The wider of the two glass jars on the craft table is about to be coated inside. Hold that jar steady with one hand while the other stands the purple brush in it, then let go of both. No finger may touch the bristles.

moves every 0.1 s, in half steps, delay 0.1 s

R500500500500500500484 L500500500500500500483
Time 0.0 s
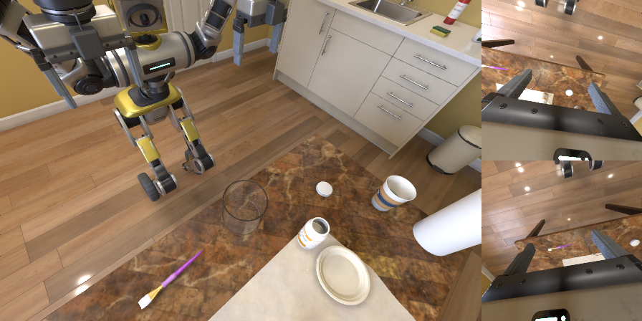C552 R443569336500600500576500565110e384542366 L515569384500600500576500565110e499544447

R507514492501506498500e499508489 L502508492498500499500
R517534480501518498484e499518470 L504522480497500497480e513508498
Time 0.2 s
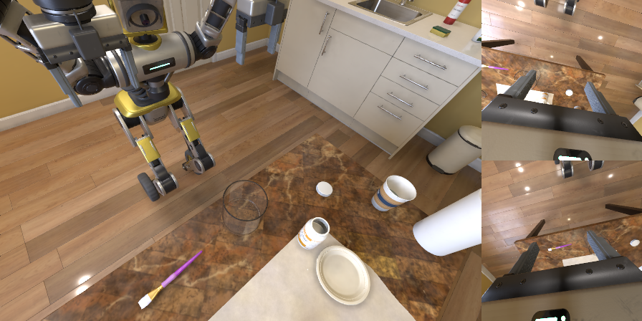C552 R443570335501600500577500564094e384542366 L515569383500600499576500565093e499544447

R531560461499532496500e503534449 L508540461494500494500e525516493
R544582446500542494484e507548435 L511556443488500490482e531524487
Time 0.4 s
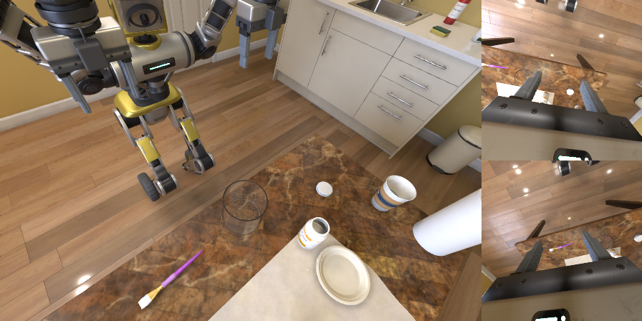C552 R446575332502600500584499555078e384545360 L516573379502600497576500565075e501545446

R550594438500550492500e516556436 L513564431487500488500e534534477
R552596434499552491484e523552444 L513566424485500487483e528534471
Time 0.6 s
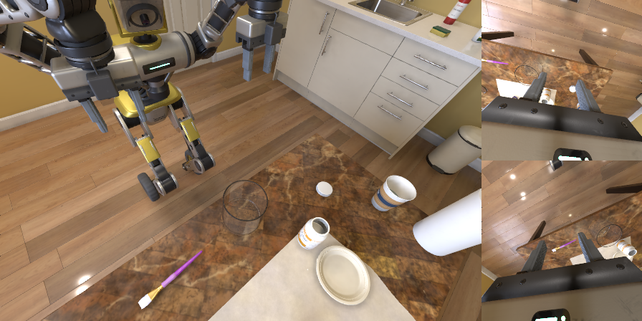C552 R450583327504600500590497543062e385548357 L517578374506600494576500565057e503547445

R554594433499552491500e531548455 L513568423485500489500e521536467
R555592431499552489500e535550461 L513568423485500489500e514536462
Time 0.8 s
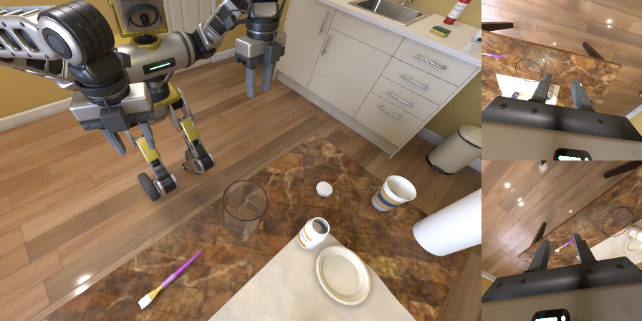C552 R456593320506600498597494525046e387554351 L518585366510599489576500565040e506551442

R555594431499552489500e540556460 L514568421485500487500
R552596432499552491500e542556465 L513568423485500487500
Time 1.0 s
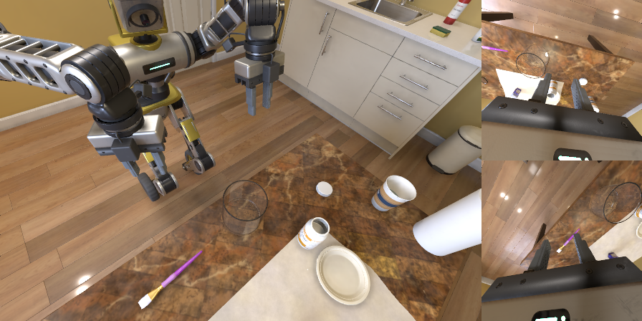C552 R462603312510599497599491506046e391559346 L520593358514598483576500565040e508555438

R552598434499552491500e548550475 L513570424483500486500
R551600436497552491500e548554479 L516574428483500486500
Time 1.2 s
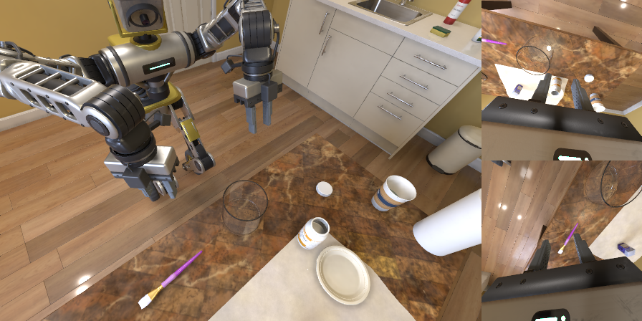C552 R469616304512599494598487482046e399568341 L521602347520595477576500565040e507559432

R548602439497552491500e548564479 L516578434485500487500
R544606445499552489500e549564484 L515580438485500487500
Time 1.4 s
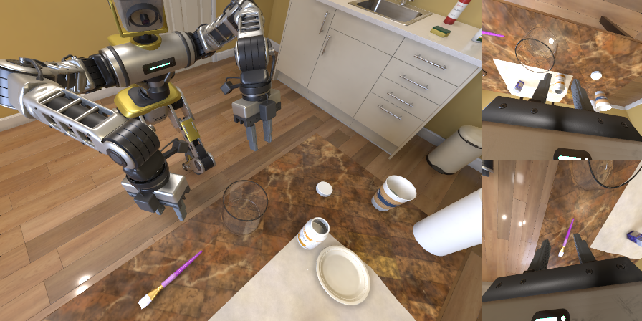C552 R472624299513599491594485468046e401571340 L523608342523593473576500565040e507561430

R538606451499550491500 L514574448486500490500
R531600459499546491500 L512568460488500490500e512540481
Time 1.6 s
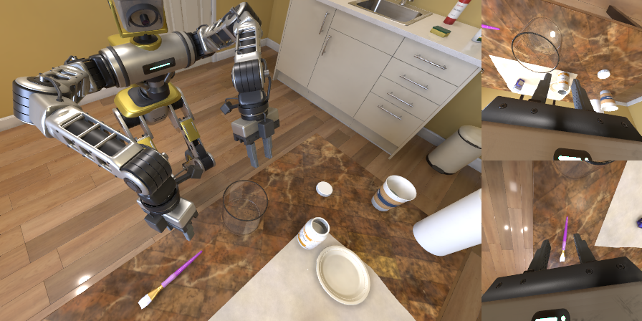C552 R478639292515598488583481447046e409581338 L524619334528590467576500565040e507568424

R524584470498538493500 L511554472490500491500
R517564480497528495500e520544496 L508542481492500493500
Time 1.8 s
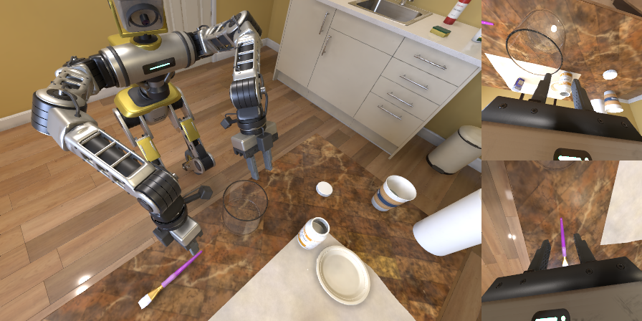C552 R480648289515598486574479436046e413587338 L526625331531588464576500565040e508572423

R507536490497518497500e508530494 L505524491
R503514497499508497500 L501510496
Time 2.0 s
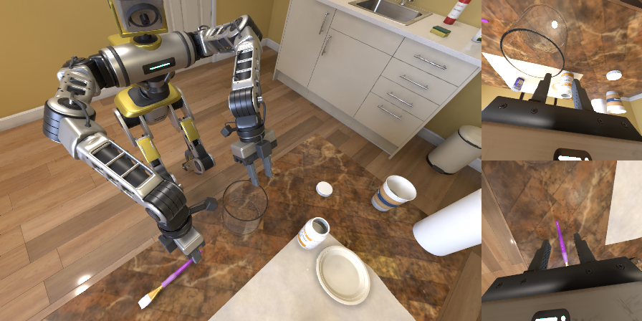C552 R481653287515598484568478430046e414591337 L526628330532587462576500565040e509573422

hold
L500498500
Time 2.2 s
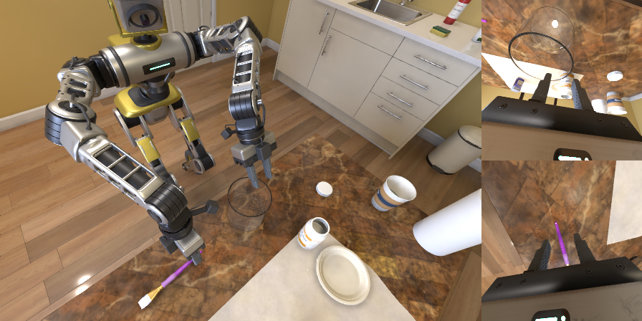C552 R481653287516597484568478430046e414591337 L526628329532587462576500565040e509573422

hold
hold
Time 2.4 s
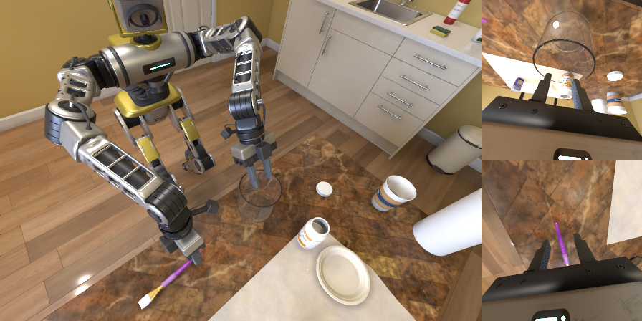C552 R481653287516597484568477430046e414591337 L526628329532587462576500565040e509573422

R501500498498500506500 L513498512
R501500498498502514500 L525496527
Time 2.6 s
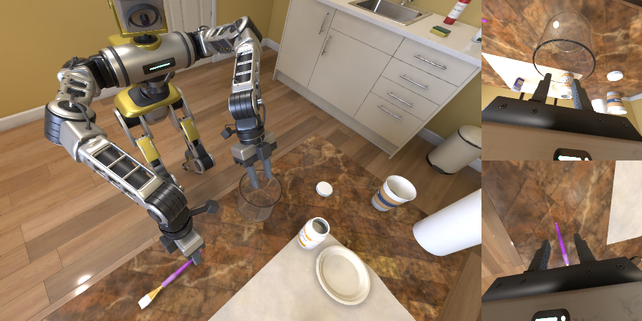C552 R481653287514598483568478430046e415591337 L527628330532587462576500565040e509573423

R504500501496502520500 L542492540498500499500e541488542
R504498501495502524500 L547492546e548494548
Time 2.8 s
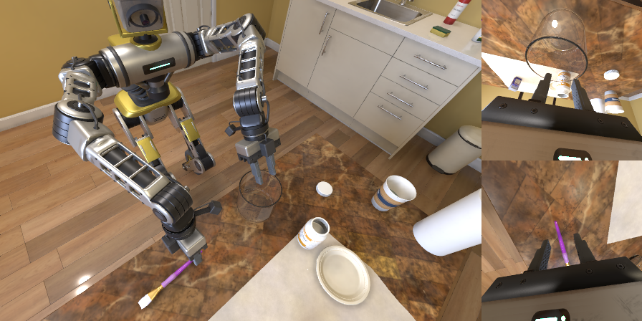C552 R481653287509598483569481430046e417592338 L530627333532587462576500565040e511572425

R504498501495502522500 L539498537
R501500503496502513500 L526508523
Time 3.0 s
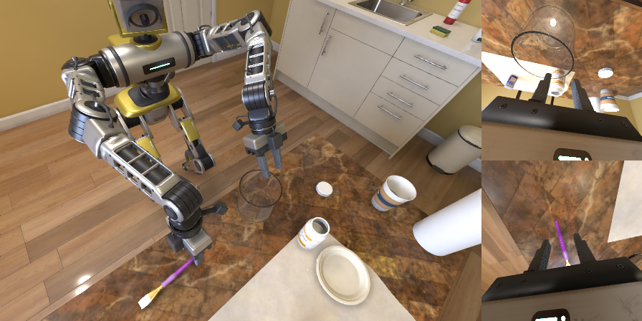C552 R482653287501598481570486430046e423593341 L535626338533586461576500565040e516571430

R498502499498502506500 L512508508
hold
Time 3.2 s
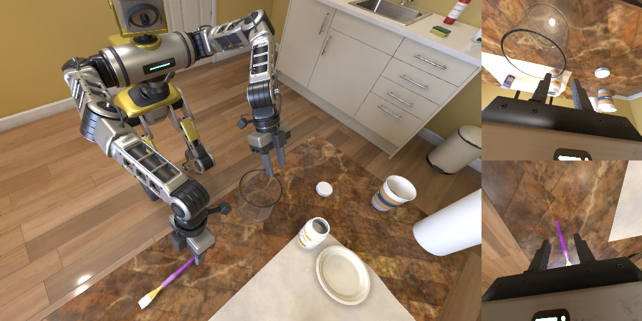C552 R482653287497598480570488429046e427595344 L537628340532586462576500565040e519571432

hold
R500500500
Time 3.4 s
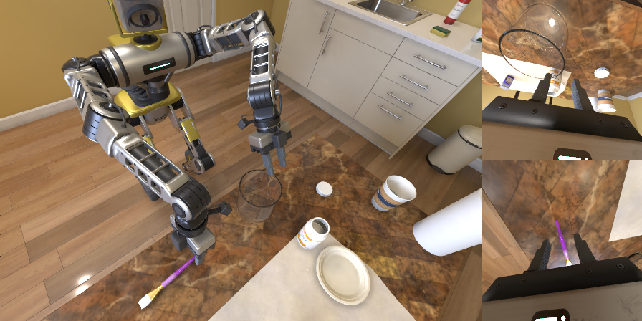C552 R482653287496598480569488429046e428596344 L537628340532586462576500565040e519571432

hold
hold
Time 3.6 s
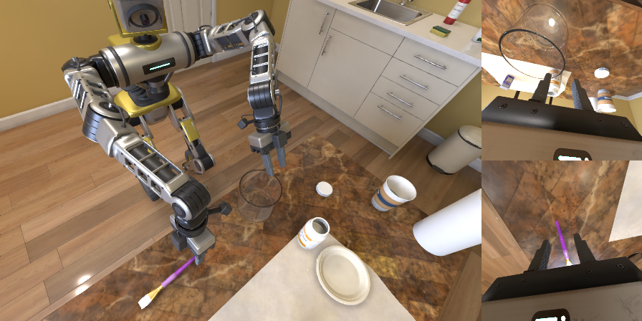C552 R482653287496598480569488429046e428596344 L537628340532586462576500565040e519571432

R500516500498500499476 L503516499501502498500
R498534499 L503534497
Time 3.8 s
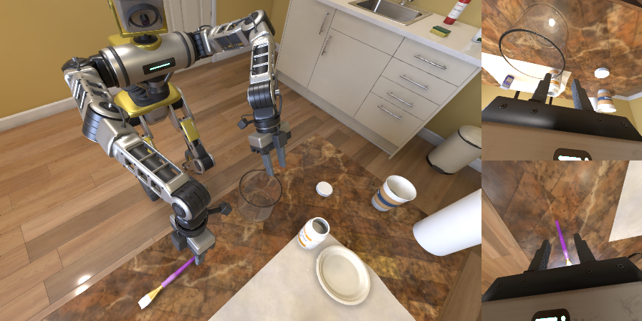C552 R482654287496598479569487429034e428596344 L537629340533586462576500565040e519572432

R499544497499500502500 L504544495
R499542497 L506540495
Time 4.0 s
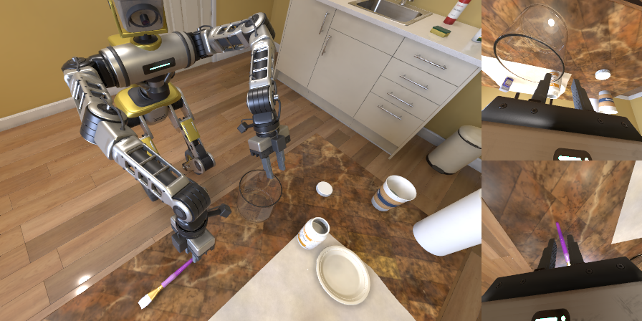C552 R482658287496598479569487429022e427597343 L538632339533586462577500564040e519573432

R501534498 L506532495
R499526497 L503524497
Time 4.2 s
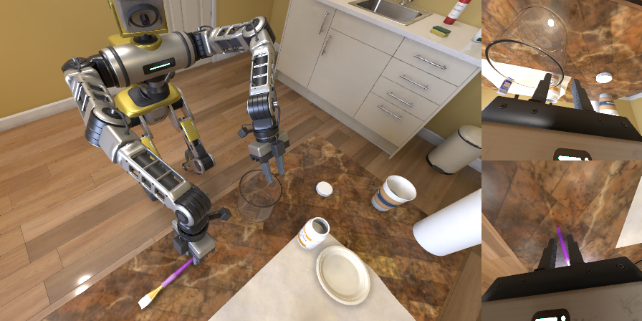C552 R481663287495598479569488429022e428601344 L538637339533586462577500564040e520576430

R501514498
R500504500 L500504500
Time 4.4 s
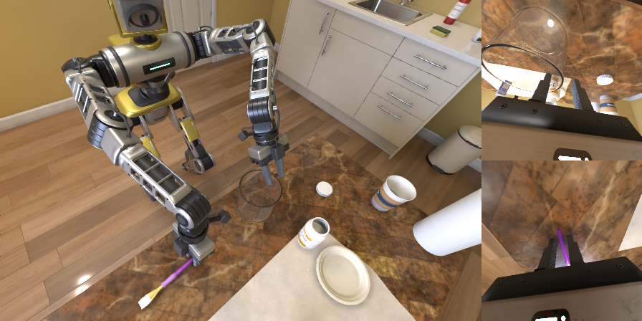C552 R482664287496598479570488429022e429601344 L538639338533586462577499564040e520576430

hold
R500504500500500500478 L500502500502500501460
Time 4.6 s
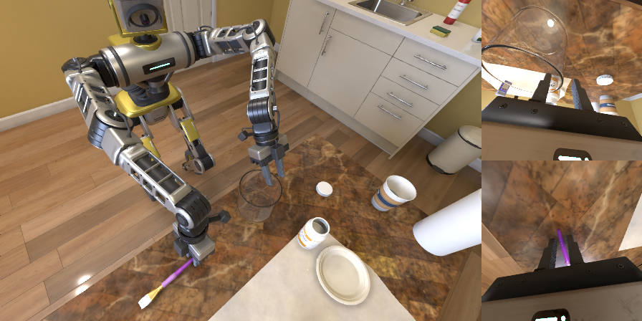C552 R482664287496598479570488429022e429602344 L538639338533586462577499564040e520577430

L500500500
hold
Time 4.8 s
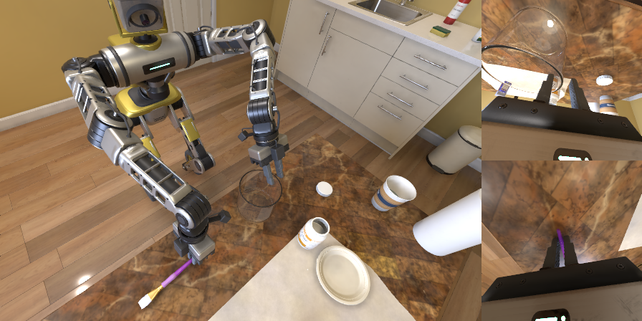C552 R482664287496598479570488429006e429602344 L538639338533587462577499564004e520577430

hold
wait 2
R505486504501502498500
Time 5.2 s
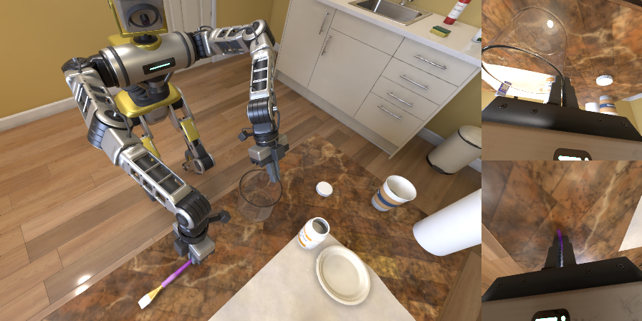C552 R482664287496598479570488429006e429602344 L538639338533587462576499565005e520577430

R510468509501502496500
R518446516507502490500
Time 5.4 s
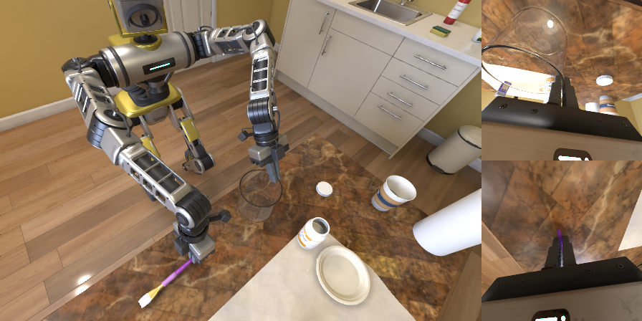C552 R482662287496598479569487429006e429601344 L538639338533587462576499564005e520577430

R523432522514502481500
R531414528521504471500
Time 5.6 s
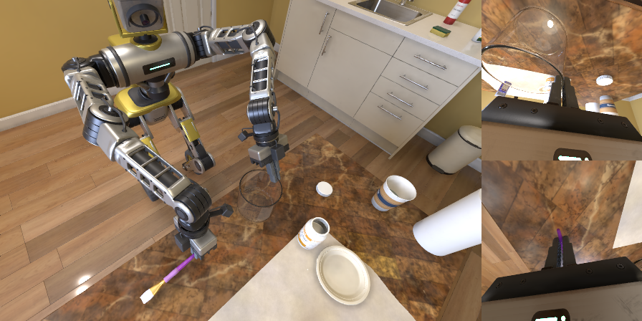C552 R485654290503599484567486427006e427596343 L538639338533587462576499564005e520577430

R537400535526506462500
R539396537530506457500
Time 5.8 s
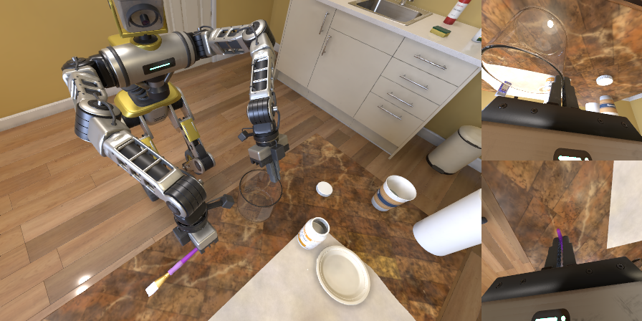C552 R489644294516598493564484425006e424591342 L538639338533587462576499564005e520577430

R537400535531506455500
R536406532533506454500
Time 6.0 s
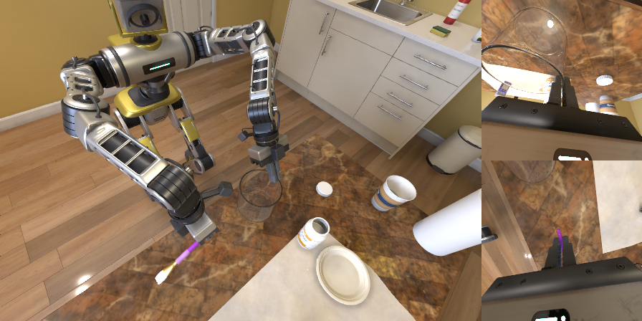C552 R493633297532595503559483421006e420588341 L538639338533587462577499564005e520577430

R536408532533506454500
R536410532531506453500
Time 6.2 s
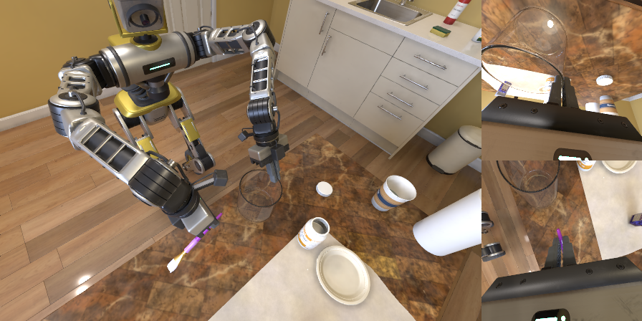C552 R496625300544589511556483419006e418587340 L538639338533587462577499564005e520577430

R538410533531506455500
R539410535533506456500
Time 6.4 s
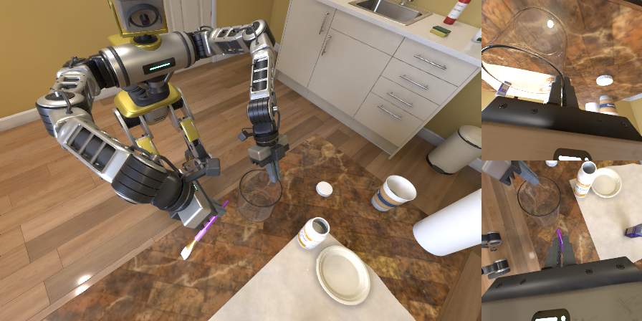C552 R501613304562576521550483415006e413586338 L538639338533587462577499564005e520577430

R542410540533506456500
R546410548533508454500
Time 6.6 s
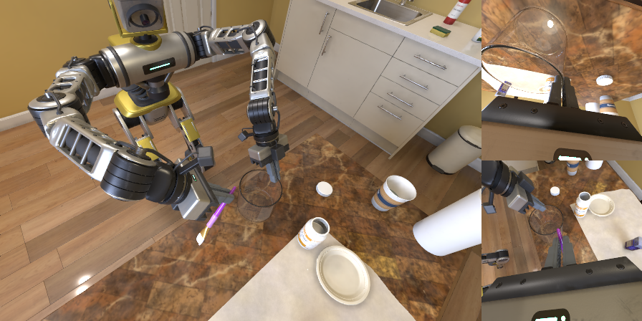C552 R505604308574562528545486412006e410587337 L538639338533587462577499564005e520577430

R552416556531508455500
R558440568528506458500e479518487
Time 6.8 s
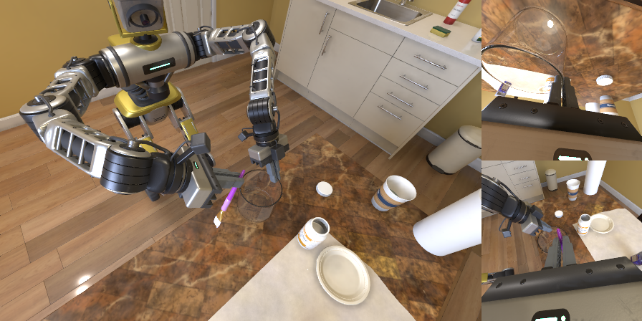C552 R509596313582549531541489410006e408587336 L538639338533587462577499564005e520577430

R561466575524504463500
R548494563518504474500
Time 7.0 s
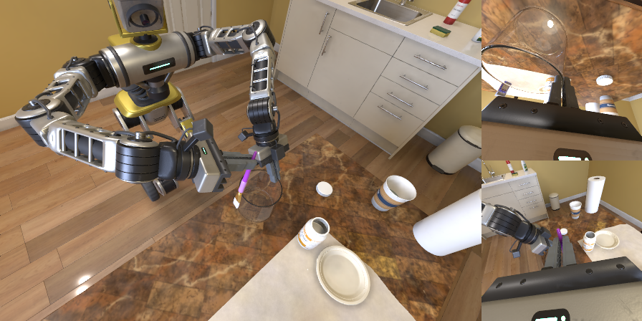C552 R518590322589530534538492408006e405590334 L538639338533587462576499564005e520577430

R531506543511502485500
R514508521504500493500
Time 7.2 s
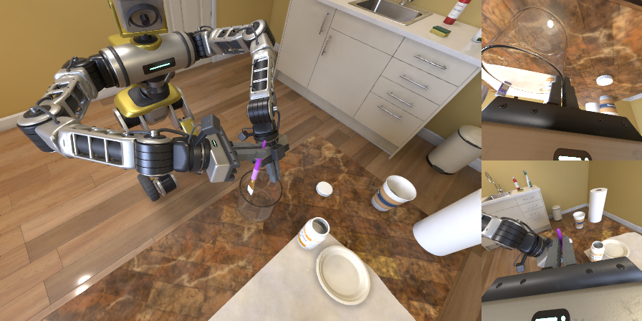C552 R520590326591524534536494407006e405592334 L538639338533587462577499564005e520577430

hold
R500502500500500500500
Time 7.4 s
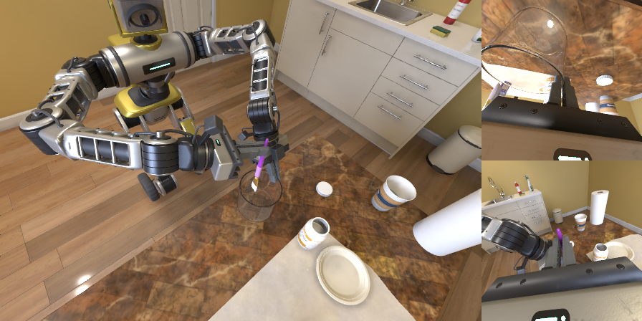C552 R522591328591522534536494407006e405594333 L538639338533587462577499564005e520577430

R500502500
hold
hold
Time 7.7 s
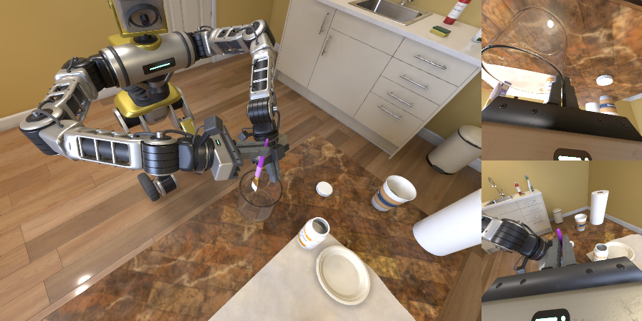C552 R522591328591522534536494407006e405594333 L538639338533587462577499564005e520577430

R494520498504500495500
R487546494507502490500
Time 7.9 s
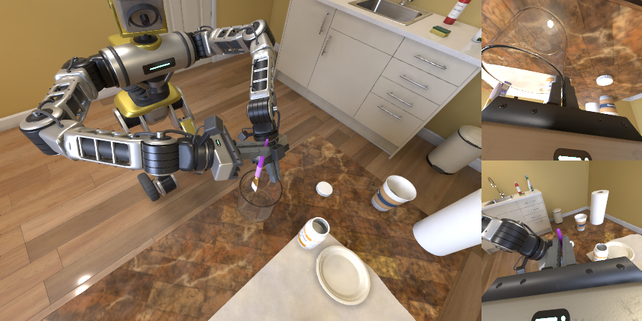C552 R521593328592521534536495407006e404596333 L538639338533587462576499564005e520577430

R474576484515502479500
R465592479520502470500
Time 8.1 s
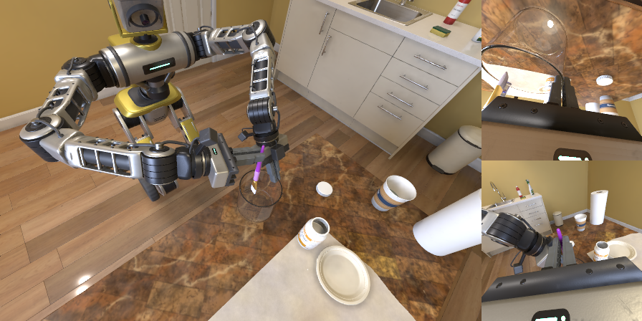C552 R519600327593513534535497406006e400604331 L538639338533587462577499564005e520577430

R463596478521504471500
R468586482518504474500
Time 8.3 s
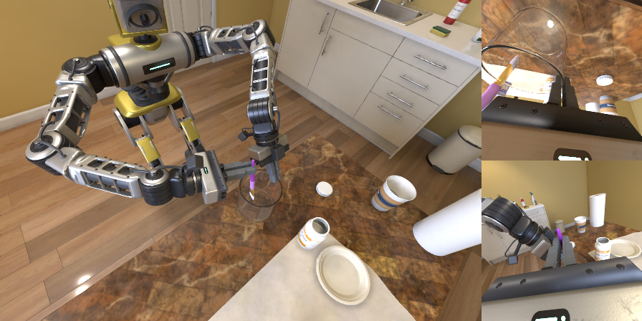C552 R515611324594500533533501406006e396618332 L538639338533587462577499564005e520577430

R478568489512502481500
R487554494508500488500
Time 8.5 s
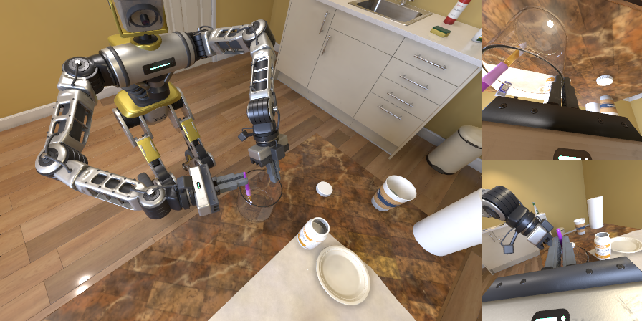C552 R512618323594491532532503405006e394627333 L538639338533587462577499564005e520577430

R496538499504500495500
R500530500
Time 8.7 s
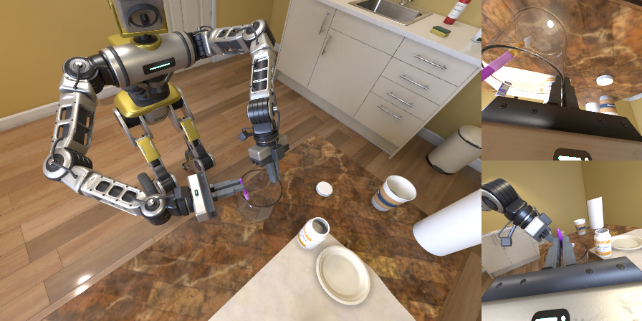C552 R512623322594488532532503405006e394631335 L538639338533587462577499564005e520577430

R501516503
hold
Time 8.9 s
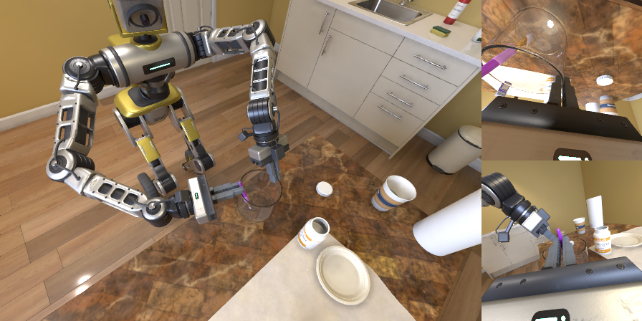C552 R512624323594488532532503405006e394632335 L538639338533587462577499564005e520577430

hold
R502504501499500502540
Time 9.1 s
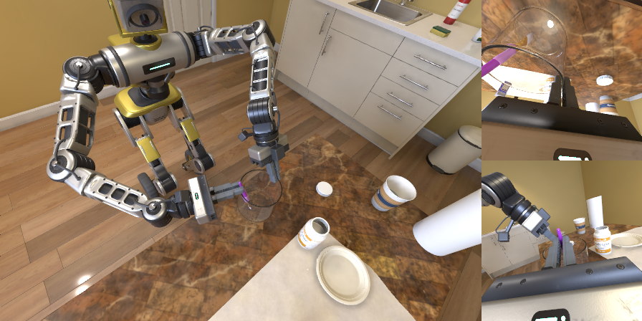C552 R512624323594488532532503405006e394632335 L538639338533587462577499564005e520577430

Re499492497
R500500500
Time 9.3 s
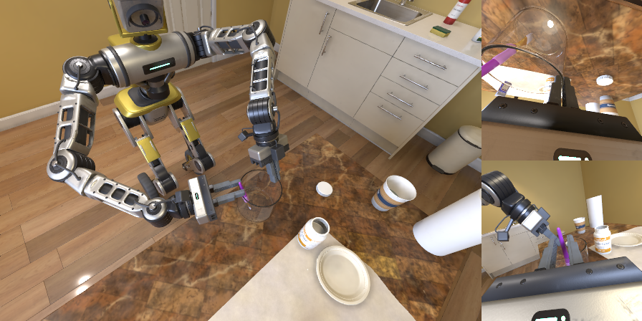C552 R512625323594489532532503405047e395632335 L538639338533587462577499564005e520577430

hold
R492494500
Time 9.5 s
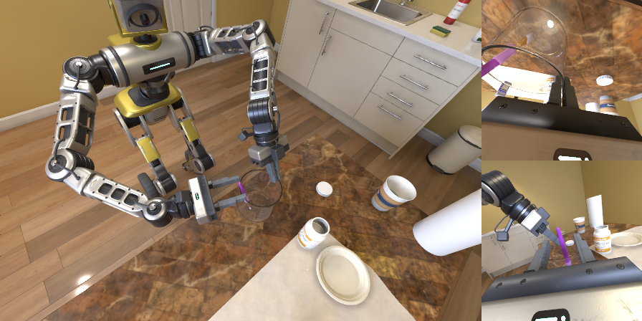C552 R512625323594489532532503405046e394632335 L538639338533587462577499564005e520577430

R480486496
R465470491 L500500500500500500535
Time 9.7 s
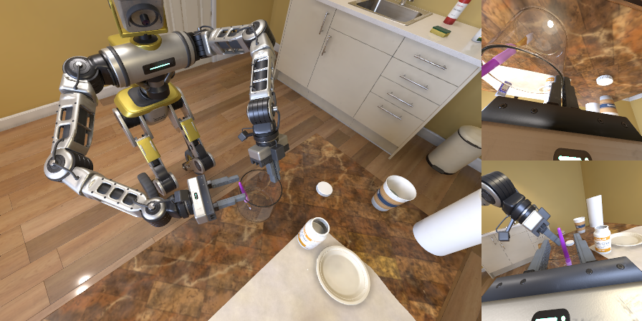C552 R511624323594489532532503405046e394631335 L538639338533587462577499564005e520577430

R448454492
R439438500
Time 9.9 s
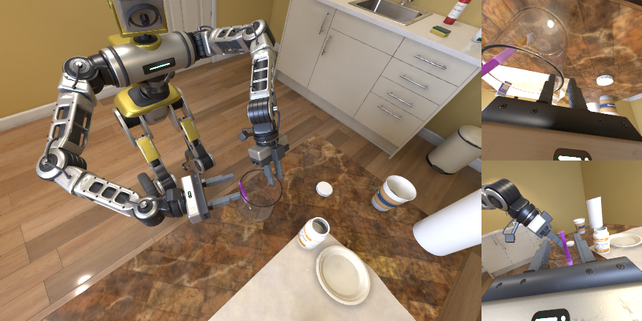C552 R505619321594489532532503405046e387629333 L538639338533587462577499564040e520577430

R438426512
R450430520 L499490502
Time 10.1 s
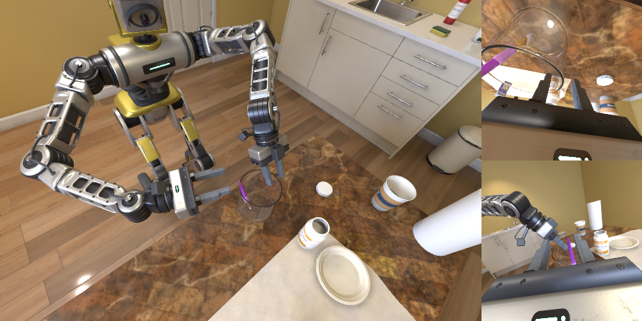C552 R500613322594489532532503405046e383627333 L538639338533587462577499564040e520577430

R467448519 L499474502
R483468514 L495452511
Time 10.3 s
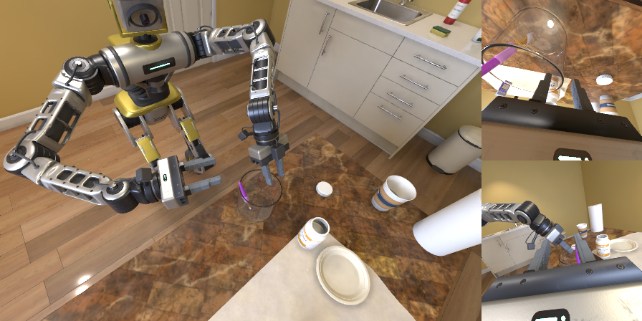C552 R494605325594489532532503405046e375622332 L538636339533587462577499564040e520576430

L485430529
L471420546
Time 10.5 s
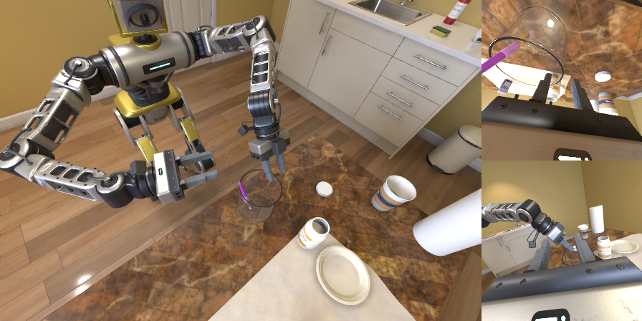C552 R493604325594489532532503405046e374621332 L537629341533587462577499564040e520572434

L463432560e503442559
R500500500 L463452560e501450557
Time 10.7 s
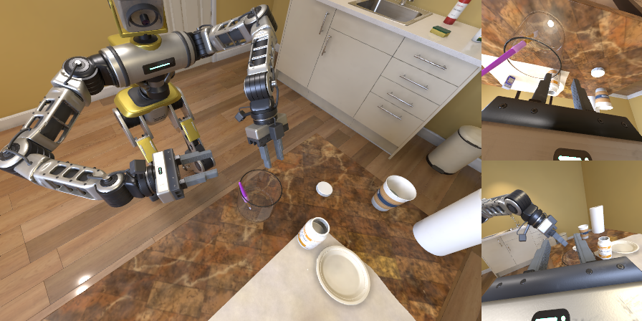C552 R493604325594489532532503405046e375621332 L533621347533586462577499564040e521566440

L472472550
L482488530
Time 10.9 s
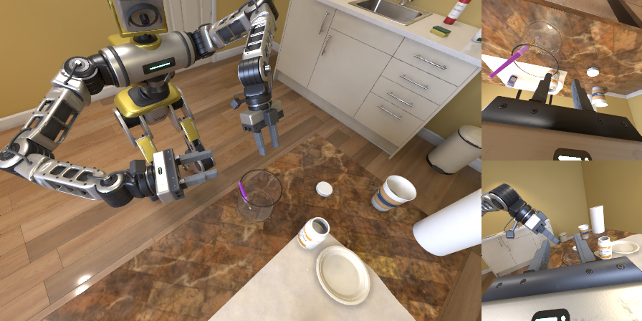C552 R493603326594489532532503405046e375621332 L530618353533586462577499564040e521562445

L493496510
hold
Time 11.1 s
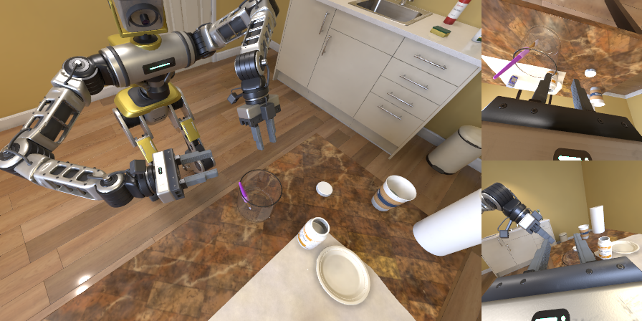C552 R493603326594489532532503405046e375621332 L529617354533586462577499564040e521561446

hold
hold
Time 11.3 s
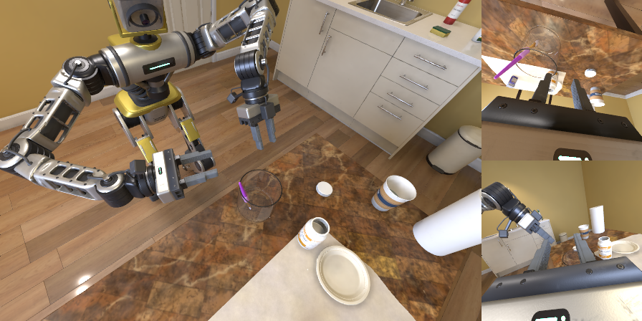C552 R493604325594489532532503405046e375621332 L529617354533587462577499564040e521561446

hold
hold
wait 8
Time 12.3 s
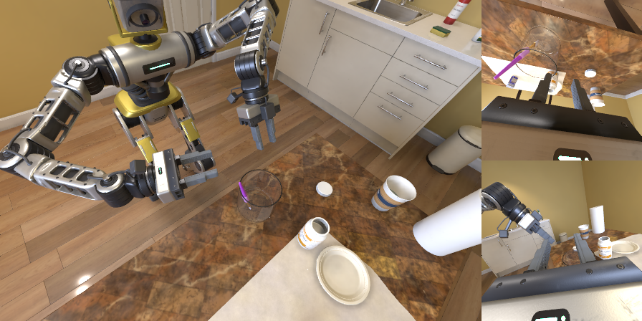C552 R493603325594489532532503405046e375621332 L529617354533587462577499564040e521561446

hold
hold
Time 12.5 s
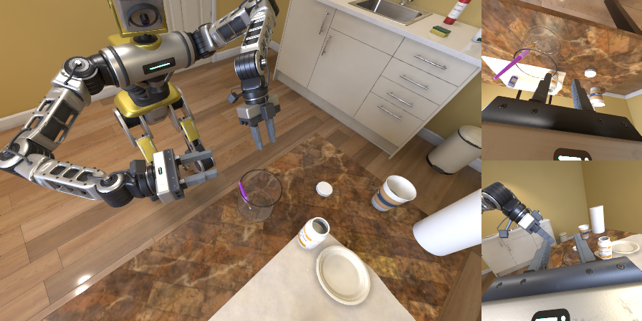C552 R493603325594489532532503405046e375621332 L529617354533587462577499564040e521561446

done
